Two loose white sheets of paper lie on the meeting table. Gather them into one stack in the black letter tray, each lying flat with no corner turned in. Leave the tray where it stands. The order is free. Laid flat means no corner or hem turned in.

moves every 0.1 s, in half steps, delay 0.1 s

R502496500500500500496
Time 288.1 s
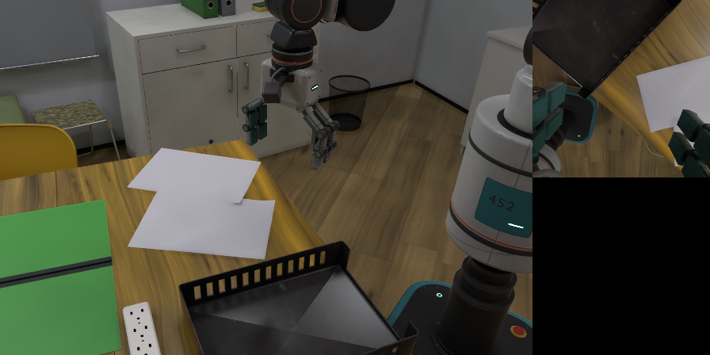C533 R510607430500600500419500558120e606489473

R497500514
R490506533500496500488
R480514557500494500500
R468520578500492500491
R461522591500492500500
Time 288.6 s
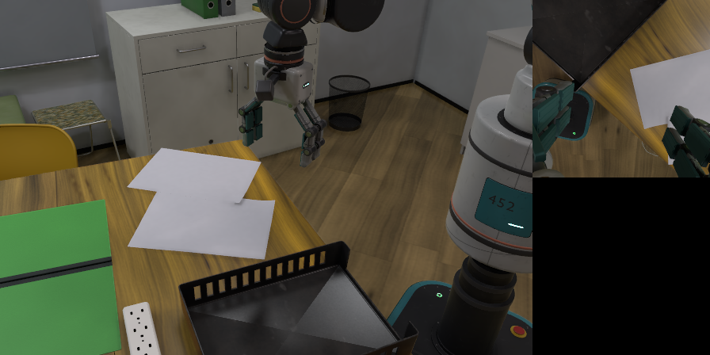C533 R506609439500600500417500556106e604489475

R461524593500492500491
R463526592500492502500
R463526592502490502491
R463526592502490500500
R463528592502492500492
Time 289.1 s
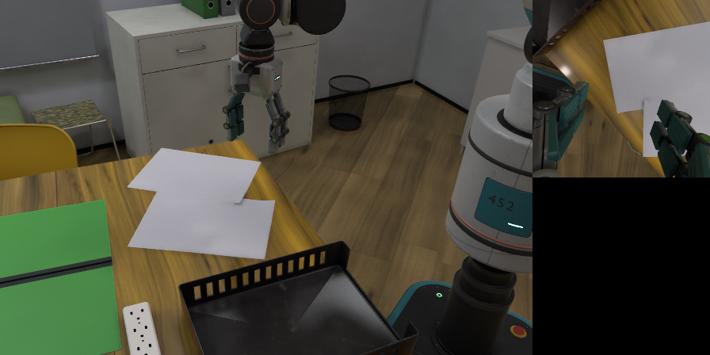C533 R494617465500600500412500548082e595494483

R463528592500492502500
R463528592500492502491
R463530592502492500500
R463530590502492500492
R463532590502490500500
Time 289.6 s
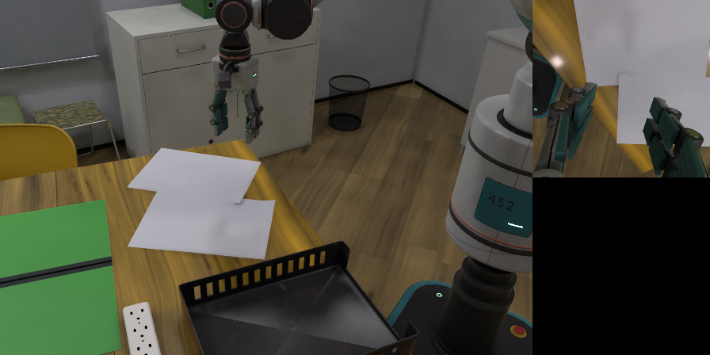C533 R483627490501600500409501541062e584501492

R465532592502490502492
R465534590500492502500
R465534588500492500492
R463534588502492500500
R463536588502492502491
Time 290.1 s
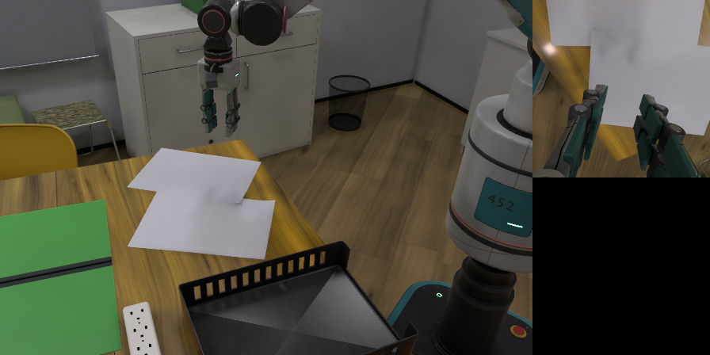C533 R472637515501600500405501533041e574513503

R465536588500490502500
R465536588500490502496
R470532576502494500500
R478524557502494500500
R488512533
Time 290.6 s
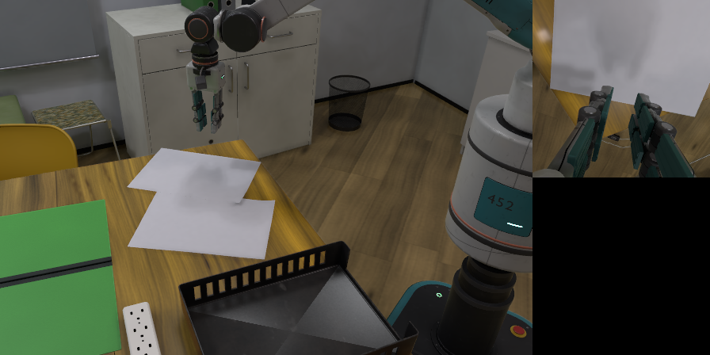C533 R462647538501600500403501525028e565528514

R497502514
hold
hold
hold
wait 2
R504494498
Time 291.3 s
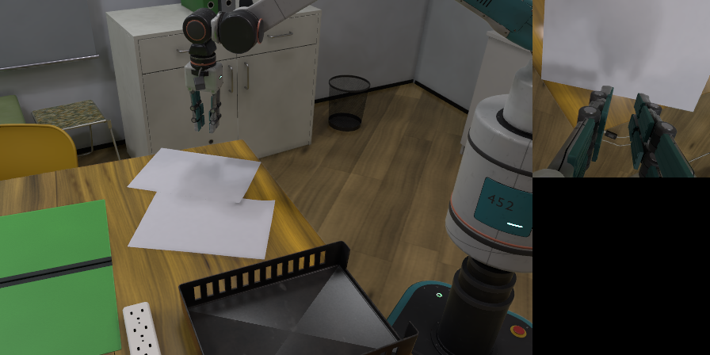C533 R461649541500600500403500524028e564532516

R504492498
hold
hold
hold
R500518502
R500542502
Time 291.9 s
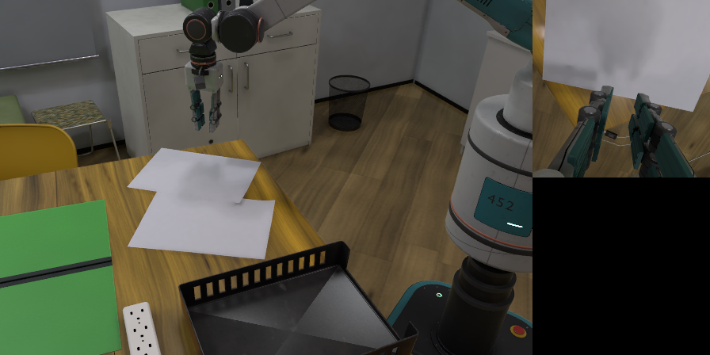C533 R461648541500600500403500524028e564531516

R498568502
R498584502
R500574502
R502552500
R504530500
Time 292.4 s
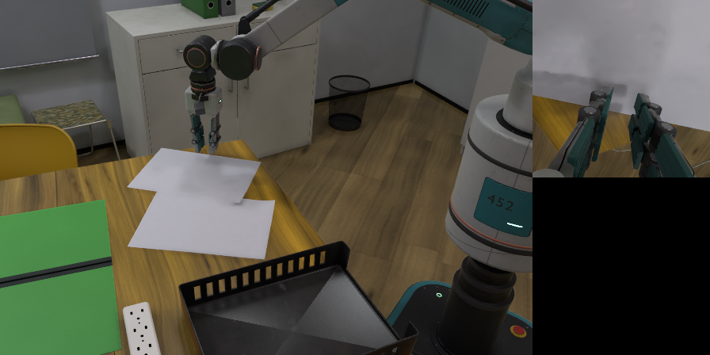C533 R460667541500600500403500524028e559544517

R502516500
R502510500
R502510500
hold
hold
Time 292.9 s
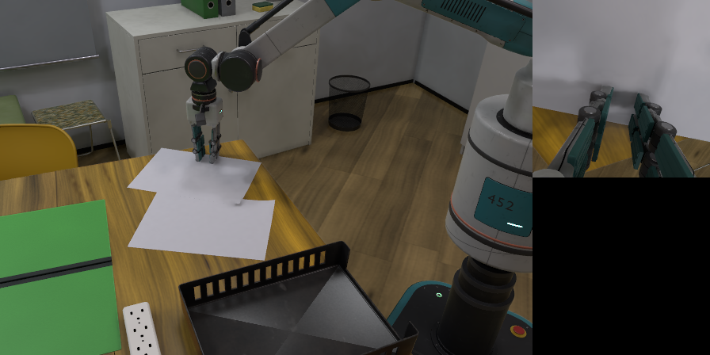C533 R460672541500600500403500524028e558548518

R502506500500500500490
hold
hold
hold
hold
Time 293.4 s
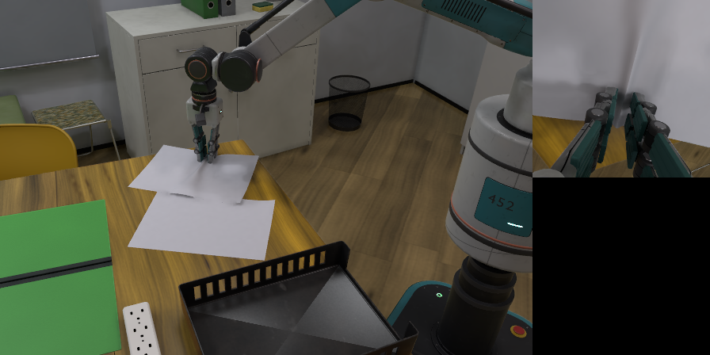C533 R460673541500600500403500524018e558548518

hold
R502506500500500500492
hold
hold
hold
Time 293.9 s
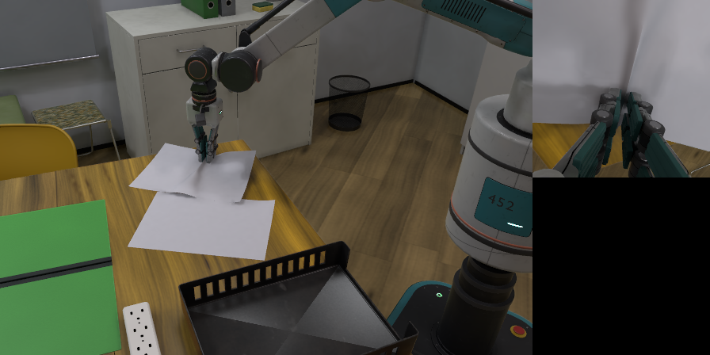C533 R460673541500600500403500524010e558548518

hold
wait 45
R504506500500500500495
R504508500500500500495
R502508500500500500495
hold
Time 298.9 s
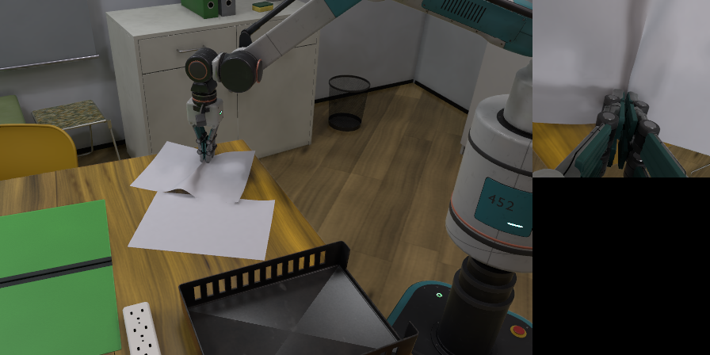C533 R461673541500600500403500524002e558548518

hold
hold
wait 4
R502490500
R502472500
R504446500
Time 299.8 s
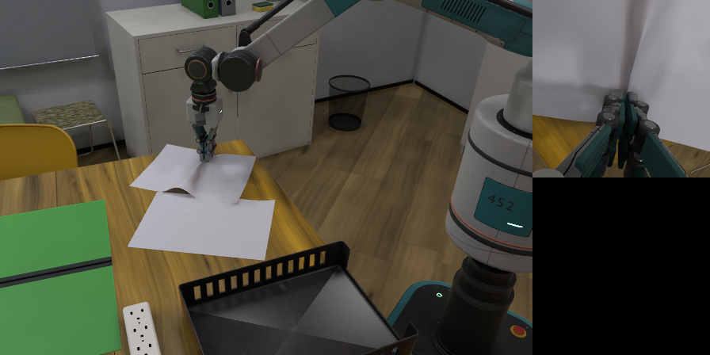C533 R460672541500600500403500524002e558548518

R504424500
R504406498
R504396496500498500500
R509394485500494500500
R516398471500488500500
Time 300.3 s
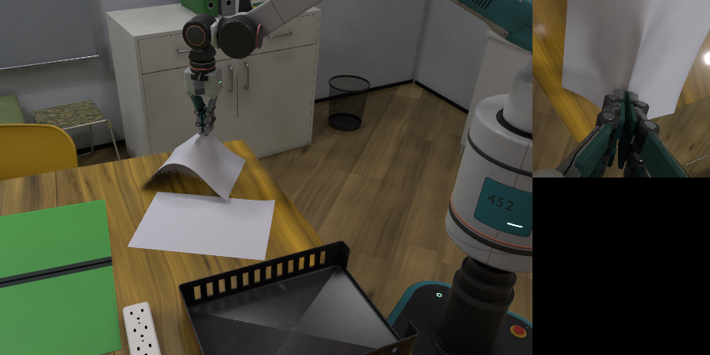C533 R461649540500600500403500523002e563534516

R525406454500486500500
R533420438500486500500
R538436423500486500500
R542450415500486500500
R547462411500486500500
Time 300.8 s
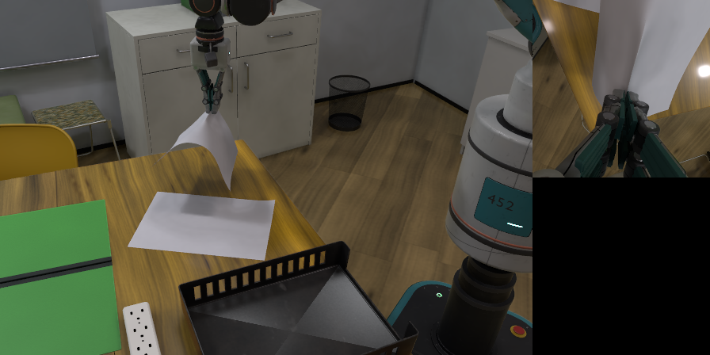C533 R469628524500600500401500510002e574514508

R547472407498486500500
R547482405498486500500
R549488405500486500500
R549494405500486500500
R549496405498486498500
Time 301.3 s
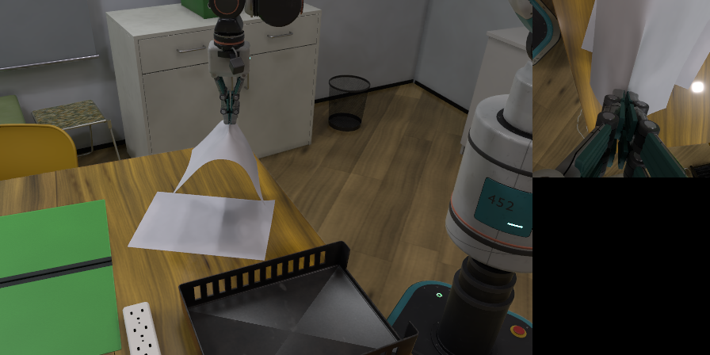C533 R481622498499600501400499497002e584502497

R547496405498486498500
R547496405498486500500
R549498405500486500500
R549498405500488500500
R549496405498486500500
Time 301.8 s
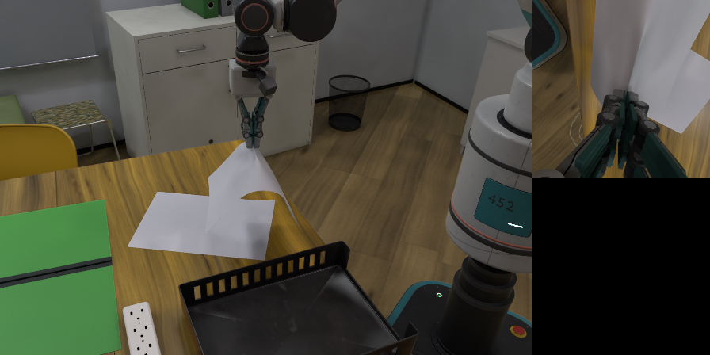C533 R494623471500600501401500483002e591496486

R549496405498486500500
R549498405498486498500
R547496405498486498500
R547496405500486500500
R549498405500486500500
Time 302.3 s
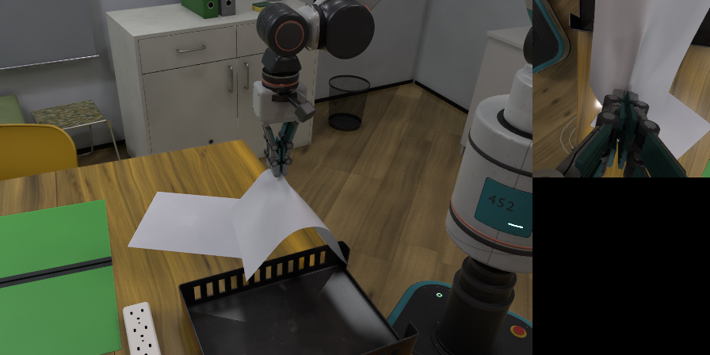C533 R507622445500600500404500470002e597493476

R549498405498486500500
R547496409498488500500
R540496427498490500500
R528496448498492500500
R514498475
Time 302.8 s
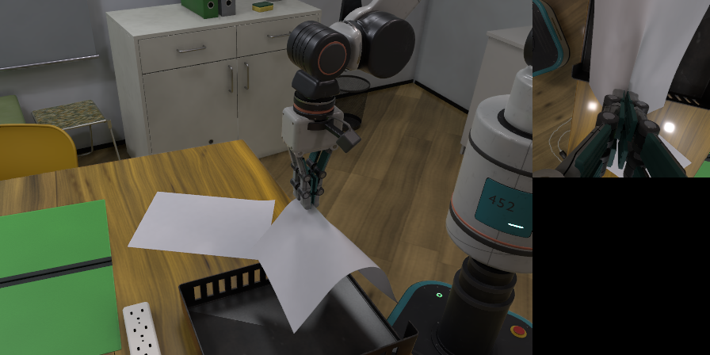C533 R519622421500600501408500460002e603492467

R505498492
hold
R502496502
hold
hold
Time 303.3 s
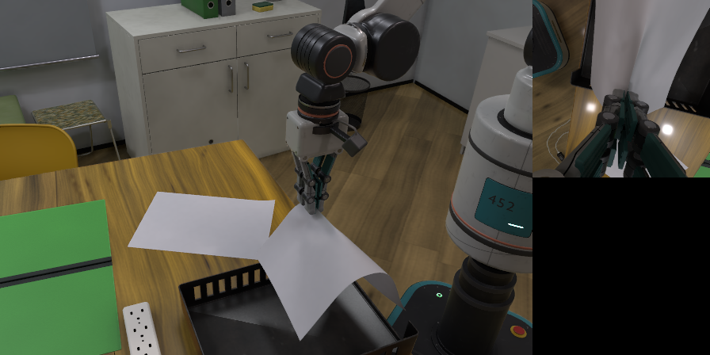C533 R520622419500600500409500459002e603492466

hold
R502498502500498500500
hold
R502498502500500500500
hold
hold
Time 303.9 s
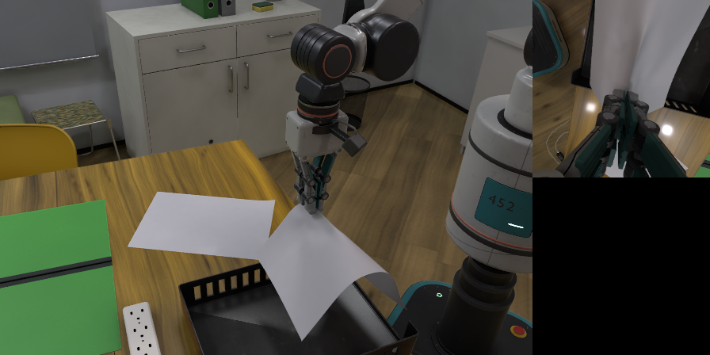C533 R520623419500600500409500458002e603492466

hold
R506504500497500508500
R510516501493500516500
R514528503488500525500
R514538503486498531500
R514552505486498533500
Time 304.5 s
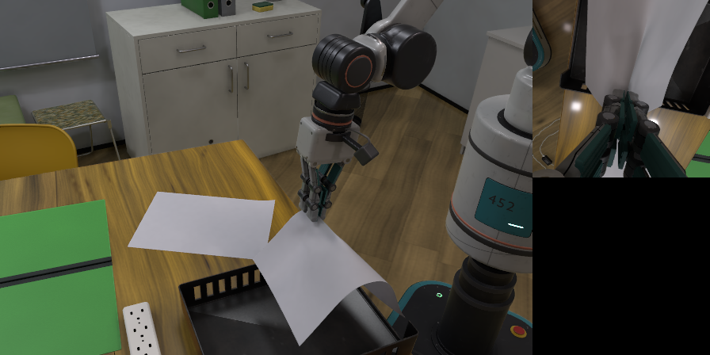C533 R522628419486599493410484459002e605491467

R510562505488500529500
R490552495488502523500
R465536483491502519500
R451528478493500518500
R446524476493500516500
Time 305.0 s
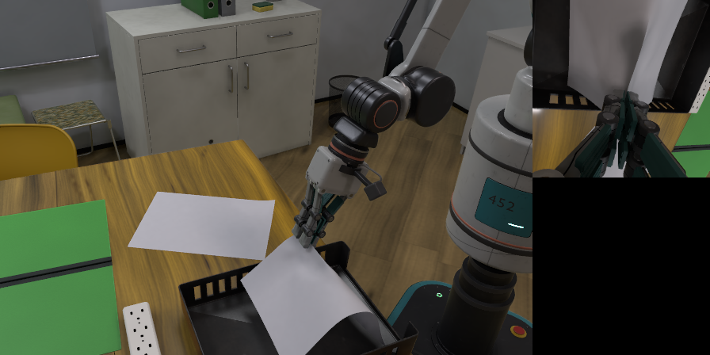C533 R518642417463591483417459462002e600496462

R445526478495500510500
R447532480
R459536483502502496500
R475538488505502490500
R500536500507500482500
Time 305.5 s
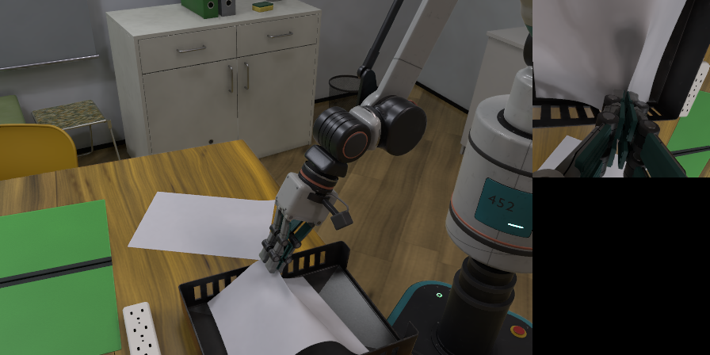C533 R504652412460590482418456463002e589507457

R518532507510500477500
R520534507512500473500
R512540503514502467500
R502542500515502465500
R498542498514500467500
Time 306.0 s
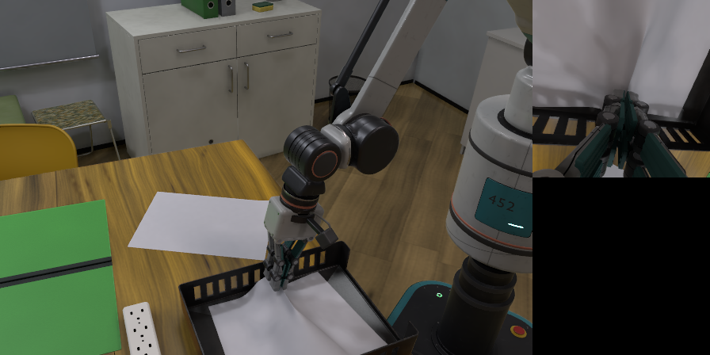C533 R507663412484598493410482461002e582516454

R500536498512500475500
R502530500507502486500
R502520500502500494500
R502512500500500498506
hold
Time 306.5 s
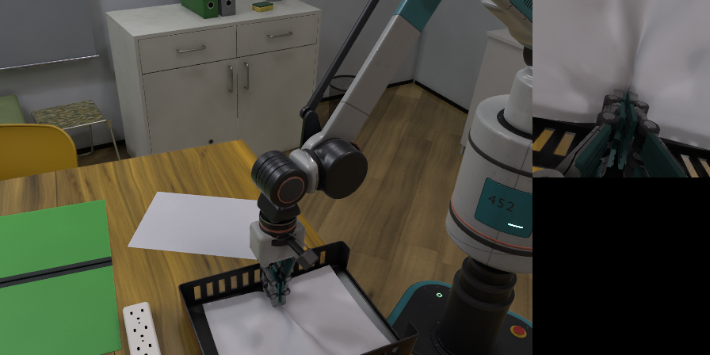C533 R506672412500600500408500460002e575527450

R502502500500500500512
R502500500
R502502500500500500511
hold
R500502500
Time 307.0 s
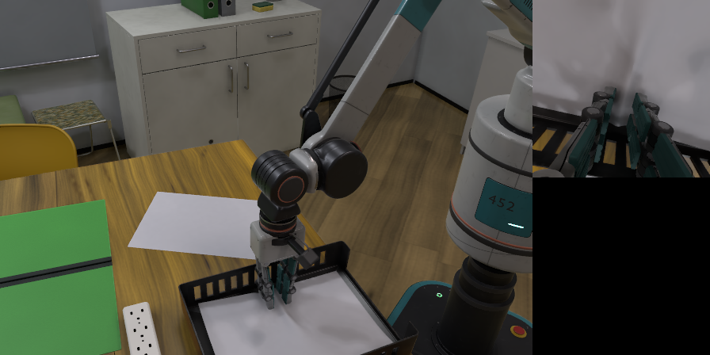C533 R506671412500600500408500461024e575528450

hold
R500502500500500502509
hold
R502502500500500500500
hold
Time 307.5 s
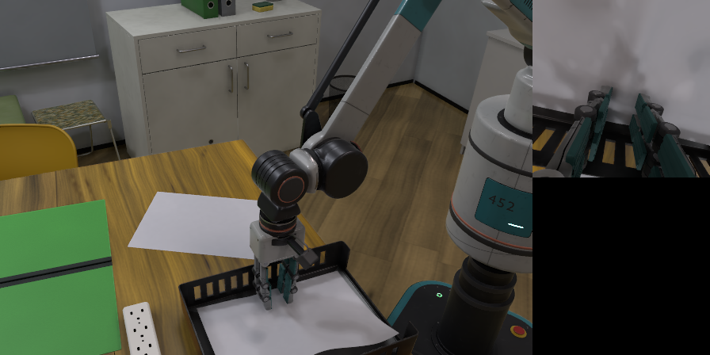C533 R506671412500600500408500461033e575528450

hold
hold
hold
hold
hold
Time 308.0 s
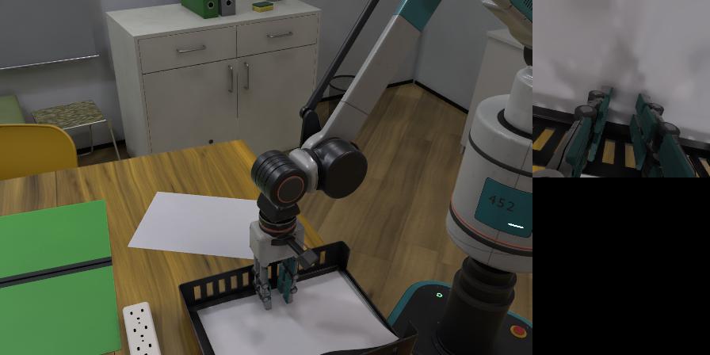C533 R506671412500600500408500461033e575528450

hold
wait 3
R502480500
R502454500
R504422502
R499404510
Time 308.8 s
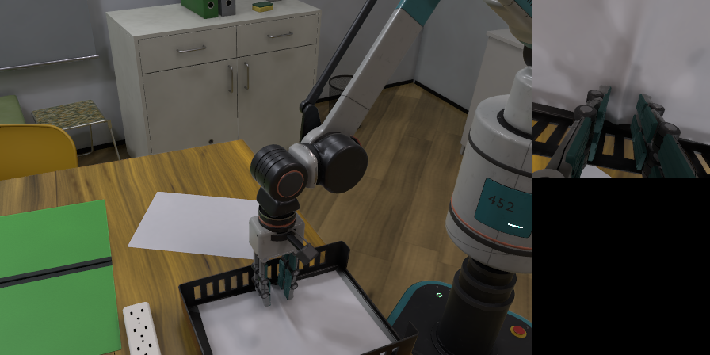C533 R506667412500600500408500461033e576524451

R485414537500506500500
R471436566500512500500
R462462585500516500500
R459480593500518502497
R457488597500520502500
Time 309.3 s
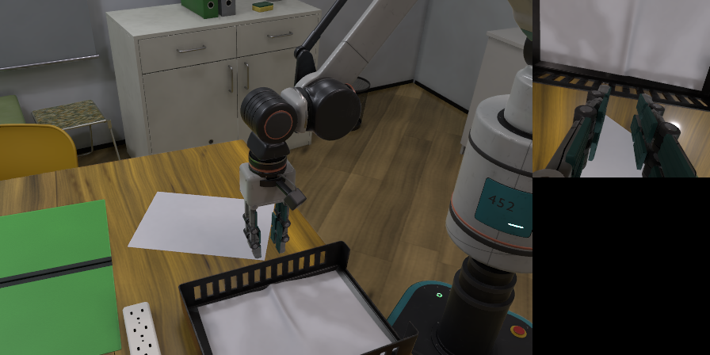C533 R500648425501600500405501468033e581512461

R459492597500518500500
R459496597500518500500
R459498595500518502500
R459498595502520502500
R459500595502520500500
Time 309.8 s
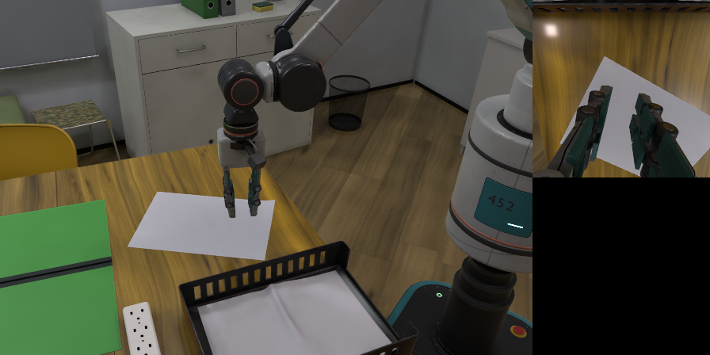C533 R488647451500600499401500485030e576513474

R457502595502518500500
R457500595500518500497
R459500595500518502500
R461500591502518502500
R470500574502514500500
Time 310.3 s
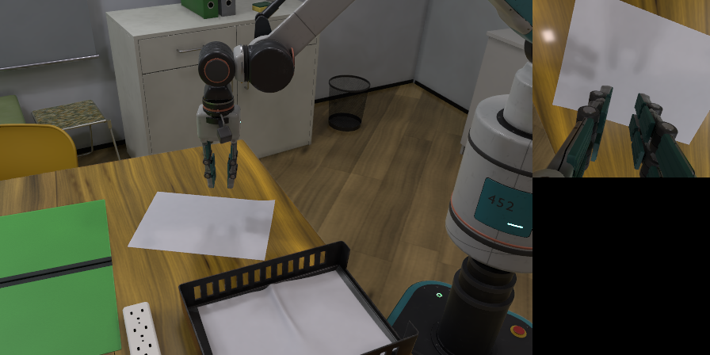C533 R475648478500600499400500503027e570518487

R478500553502510500500
R490498527
R499496508500502502500
hold
hold
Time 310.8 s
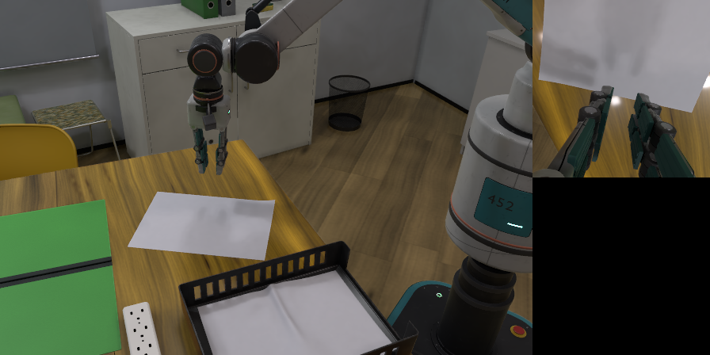C533 R470649490500600500401500512027e567521492

R502498500
hold
R502498498
hold
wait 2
R504520500
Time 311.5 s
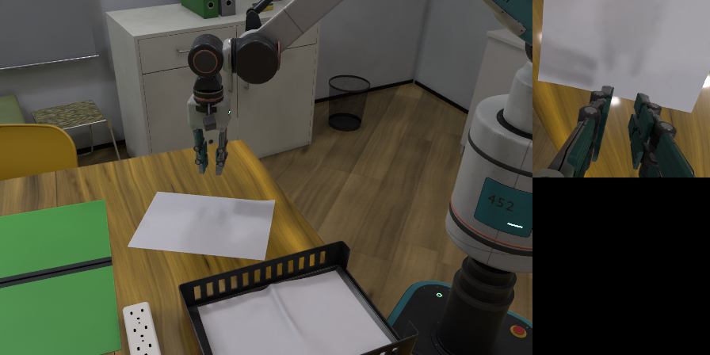C533 R470649490500600500401500512027e567521492

R504548500
R502574500
R502588502
R504576502
R504550500
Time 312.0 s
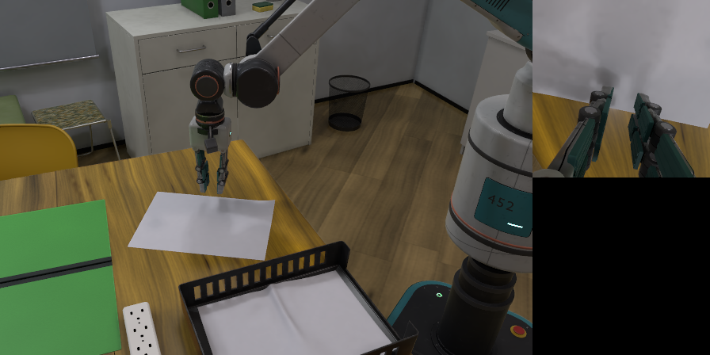C533 R470665490500600500401500512027e562531492

R504526500
R502514500
hold
R502506500500500500492
hold
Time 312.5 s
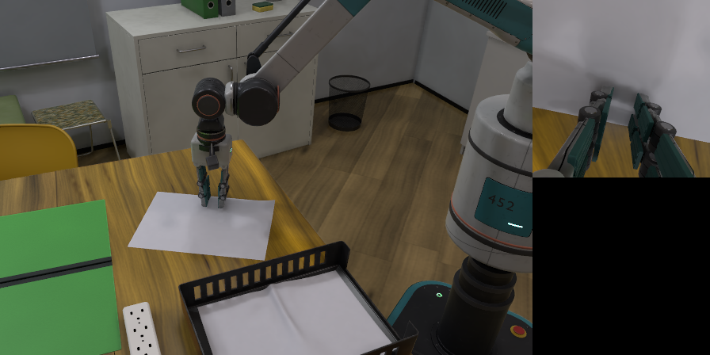C533 R470672490500600500401500512027e559537492

R502506500500500500491
hold
R502506500500500500491
hold
hold
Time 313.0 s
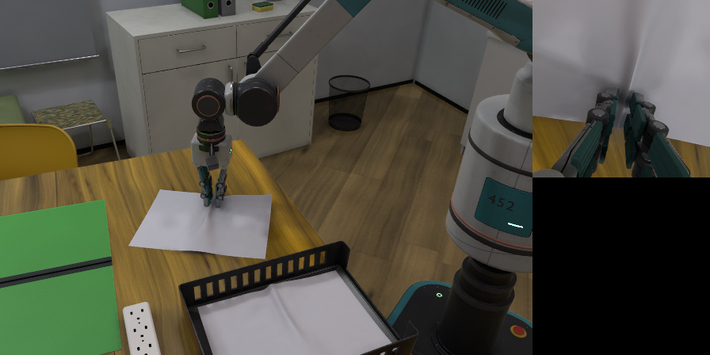C533 R470673490500600500401500512010e559537492

hold
hold
hold
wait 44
R502504500500500500495
R502506500500500500495
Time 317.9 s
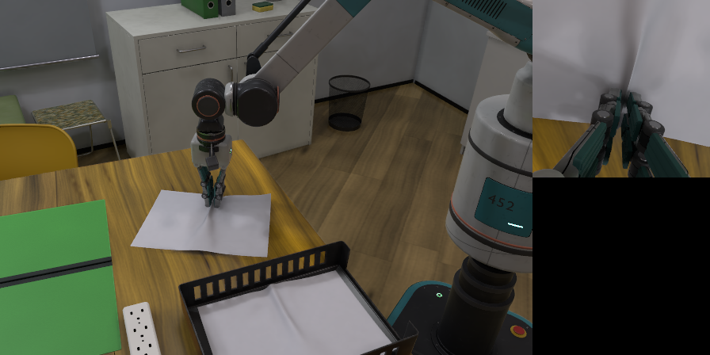C533 R470673490500600500401500512009e559537492

R502508500500500500495
hold
hold
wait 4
R502490500
R502470500
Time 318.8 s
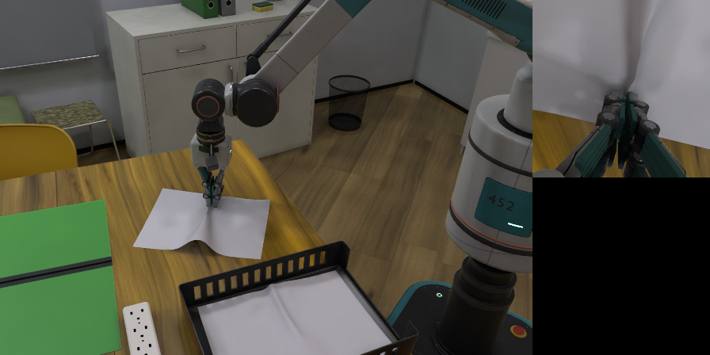C533 R470673490500600500401500512002e559537492

R504442500
R504420500
R504404500
R504394498500498500500
R509388491500492500500
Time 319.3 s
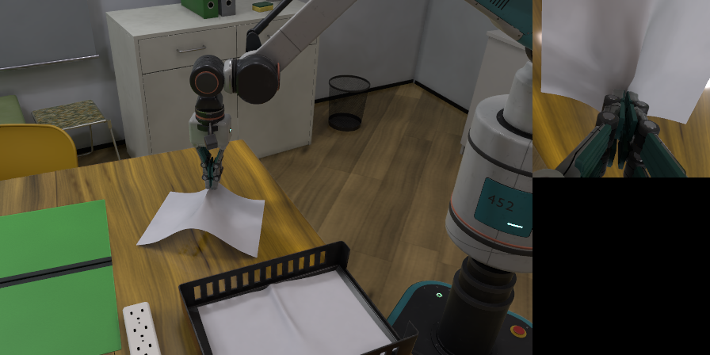C533 R470657490500600500401500512002e564526492

R515390481500486500500
R527400466500484500500
R536410452500482502500
R547428435500482502500
R556448422500484500500
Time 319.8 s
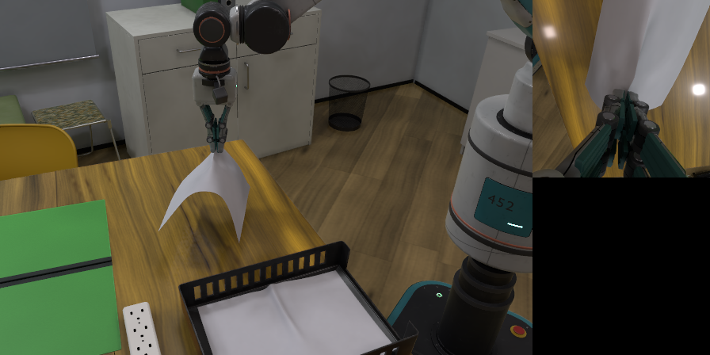C533 R475629483500600500400500500002e578508489

R560472414500484500500
R563488412500482500500
R565494413498482498500
R567496413498484498500
R565498413500484500500
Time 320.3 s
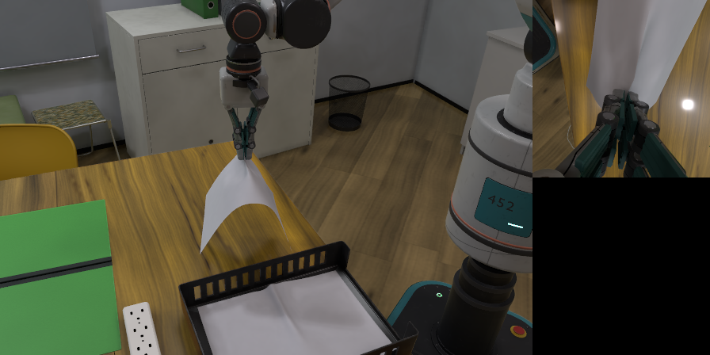C533 R491622460500600500401500483002e590498480

R565498411500484500500
R565496411498484500500
R565496411498482500500
R565498413498482498500
R562498414500484498500
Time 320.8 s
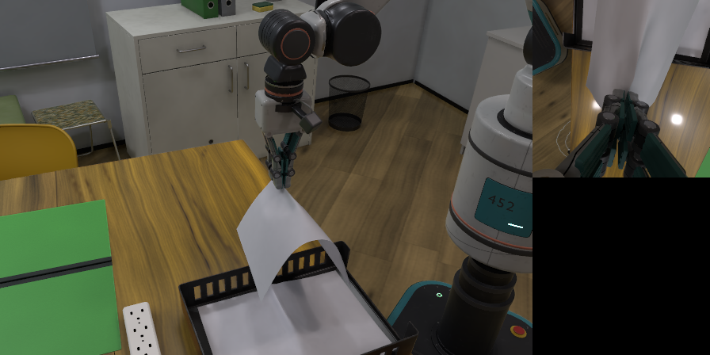C533 R509622435499600500405499468002e598494471

R551496430500488500500
R538496451498490500500
R520498477
R506498494
hold
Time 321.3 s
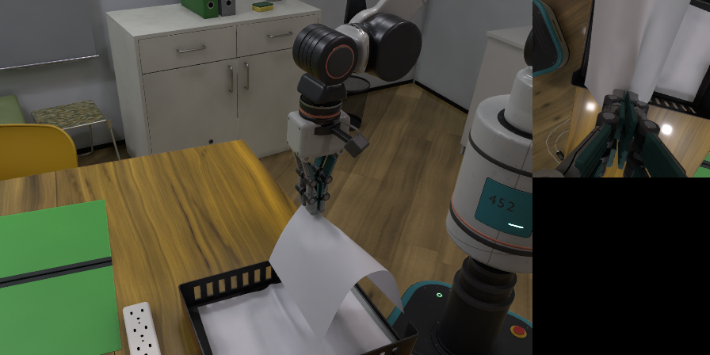C533 R521622418500600500409500458002e603492465

hold
hold
hold
hold
R502496502
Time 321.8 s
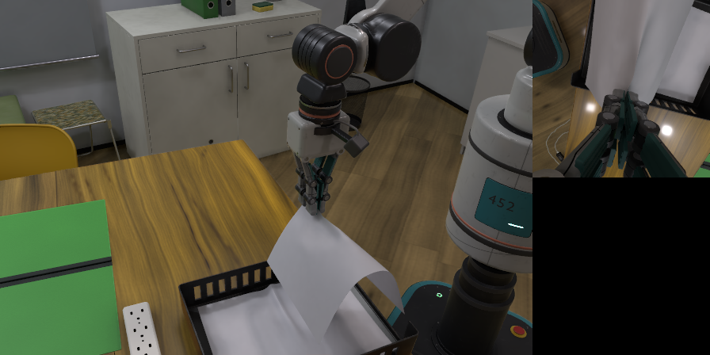C533 R520622418500600500409500458002e603492465

hold
hold
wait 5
R504506502497500508500
R508518503493500518500
R512528503488500525500
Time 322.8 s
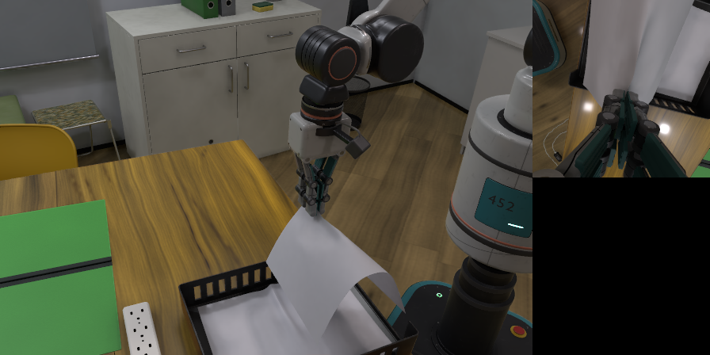C533 R520624419496600498409496458002e604492466

R514540505486500531500
R514554507486500531500
R512560505488500529500
R490552495488500525500
R467538484491500519500
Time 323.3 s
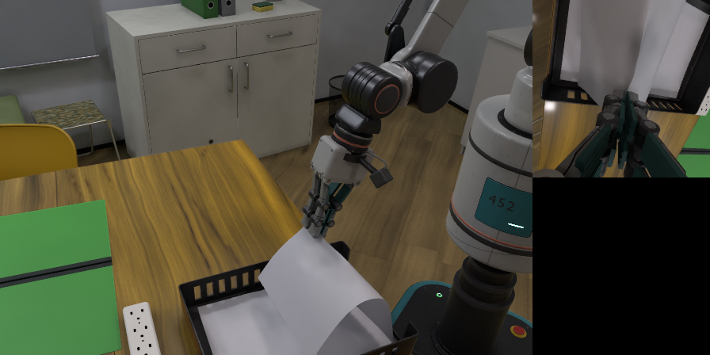C533 R523638419469594486415466461002e604492465

R449528478493500516500
R444524476493500514500
R445526478495500510500
R449530480
R459536483502502498500
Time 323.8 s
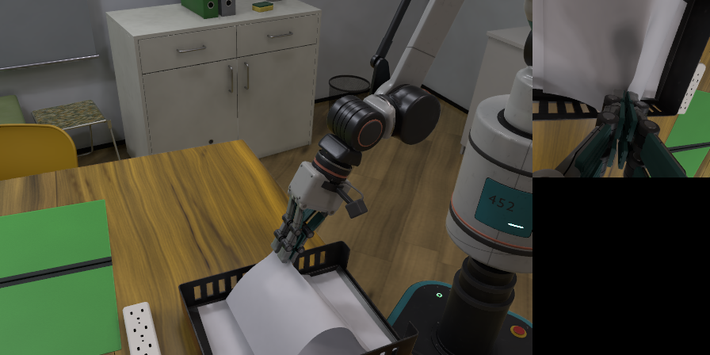C533 R509647413458589480419454463002e593502459

R475538488505502490500
R498536498507500482500
R518534507510500477500
R520536507512502473500
R512540503514502469500
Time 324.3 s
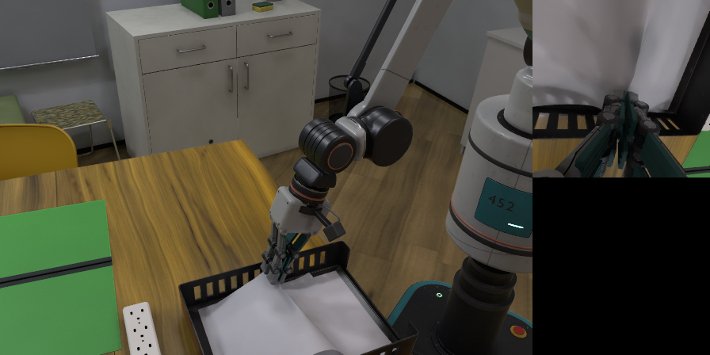C533 R506658412471595487413469461002e585511455

R504542500517500465500
R500540500515500465500
R498534500510502475500
R500528500507502486500
R502520498502500494500
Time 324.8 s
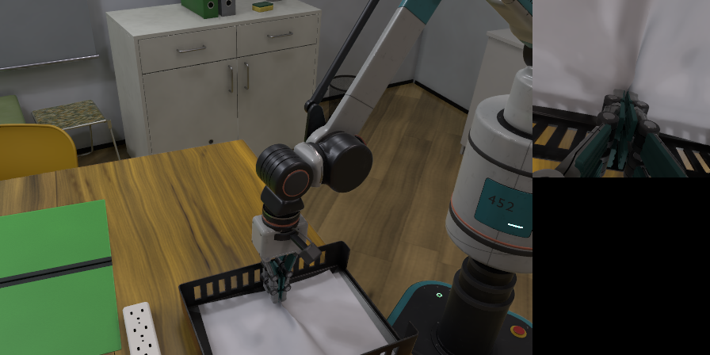C533 R506670412498600499408498461002e576525451

R502514498500500498506
hold
R502502500500500500514
R502500500
R502502500500500500510
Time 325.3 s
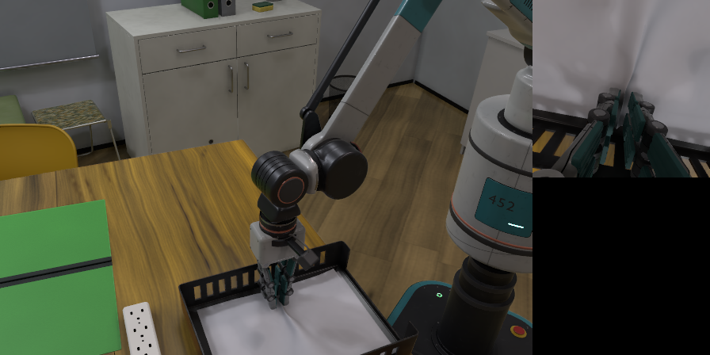C533 R506672412500600500408500461015e575528450

hold
R502502500
hold
R502502500500500502509
hold
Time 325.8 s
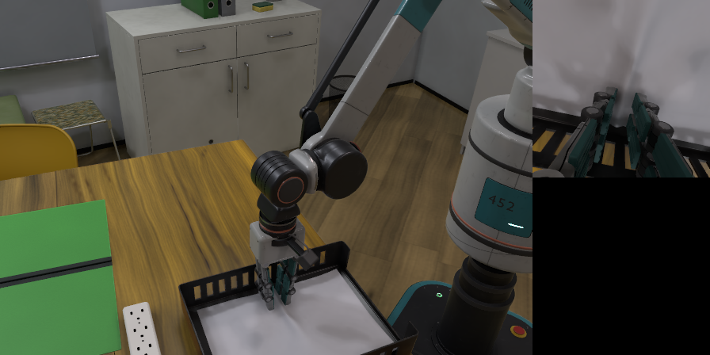C533 R506671412500600500408500461026e575528450

hold
hold
hold
hold
hold
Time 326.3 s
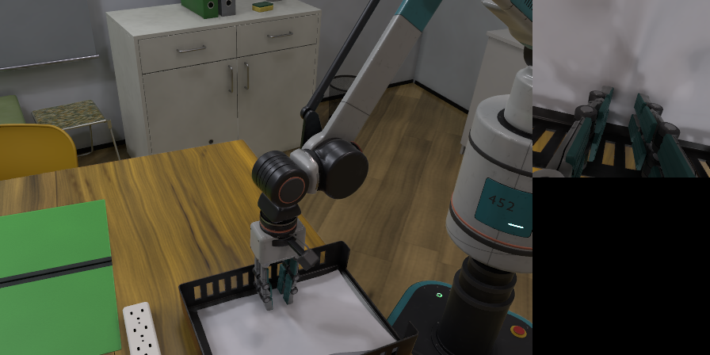C533 R506671412500600500408500461032e575528450

hold
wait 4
R502484500
R502468498500500500495
R507464486
R514470473500500500493
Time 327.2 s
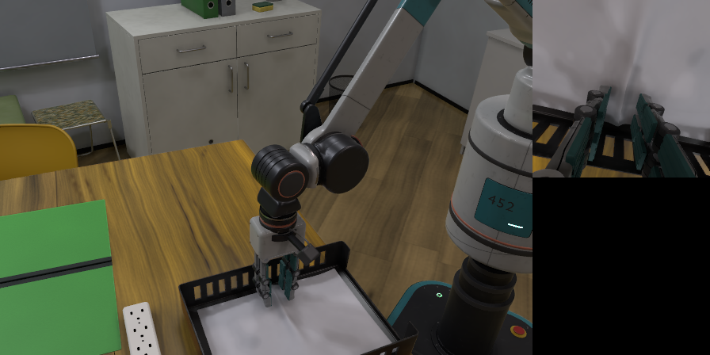C533 R506668411500600500408500461033e576525451

R517484463
R517502461
R512520471
R507532486
R502528496
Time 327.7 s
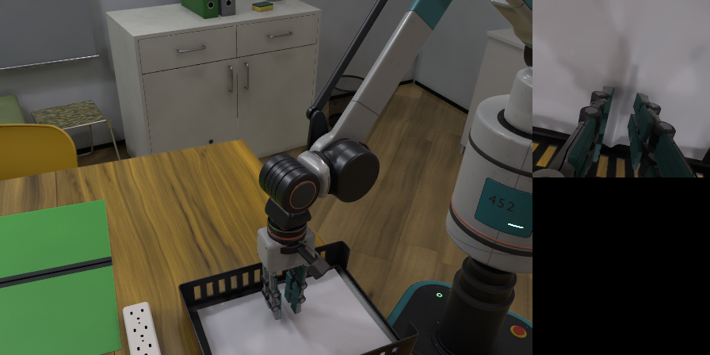C533 R510668403500600501408500461026e579525446

R502516500498500500504
R502504502
R502504500500500500508
hold
R502502500500498500504
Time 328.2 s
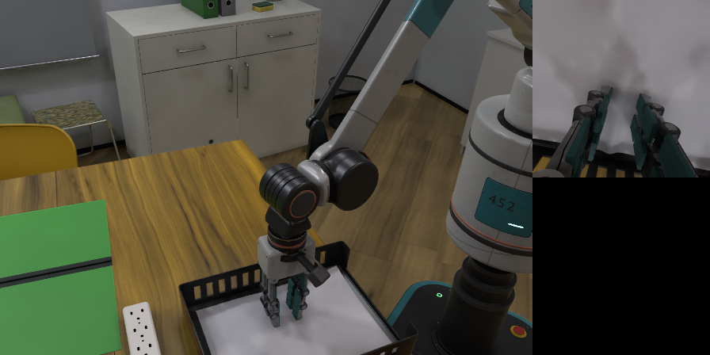C533 R510671402500600500408500461034e577529445

hold
hold
hold
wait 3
R502484500
R502464500
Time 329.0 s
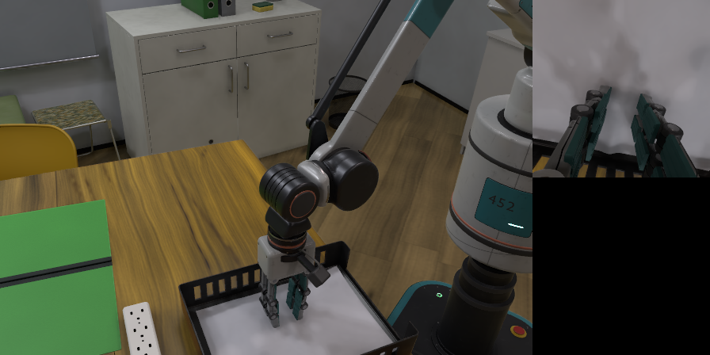C533 R510671402500600500408500460038e577529445

R502436502
R502414502500500502524
R502406502
R502406500500500500540
R502406500500500500540
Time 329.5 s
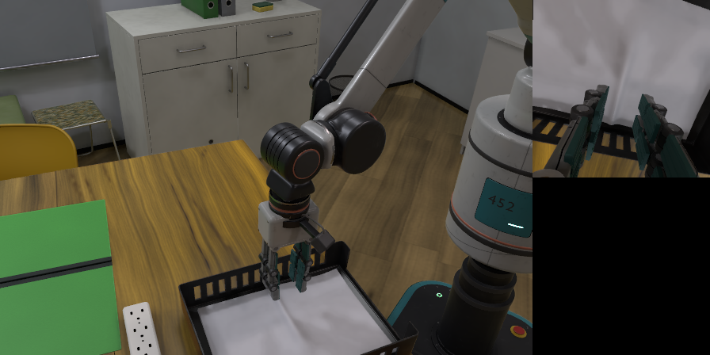C533 R510651402500600500408500460042e584517449

R502410500500500500540
R502426500500500500525
R502450500
R502474500
R502490500
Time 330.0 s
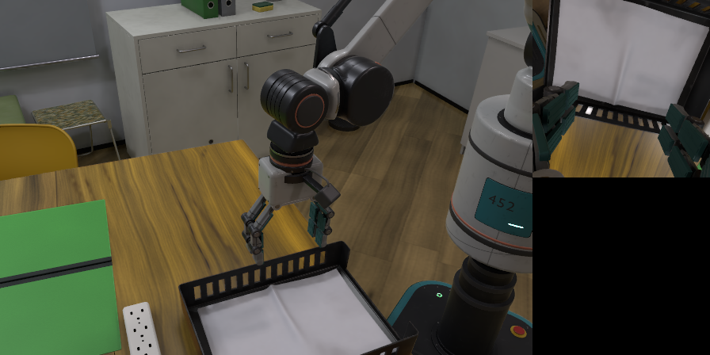C533 R510633402500600500408500460100e592505454

hold
hold
hold
hold
hold
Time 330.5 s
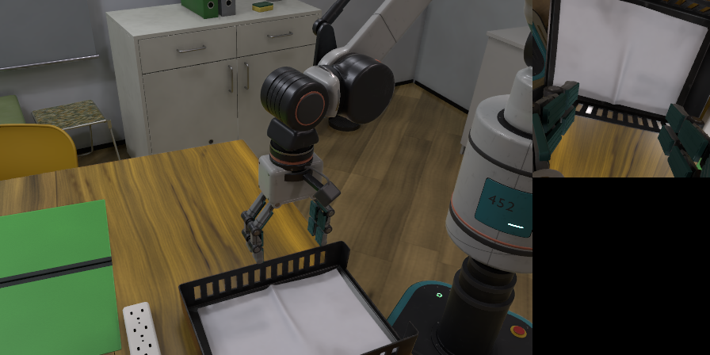C533 R510633402500600500408500460100e592505455

hold
hold
hold
hold
hold
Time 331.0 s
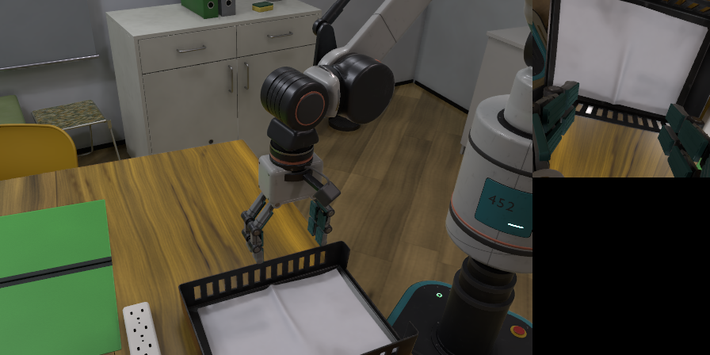C533 R510633402500600500408500460100e592505455

done
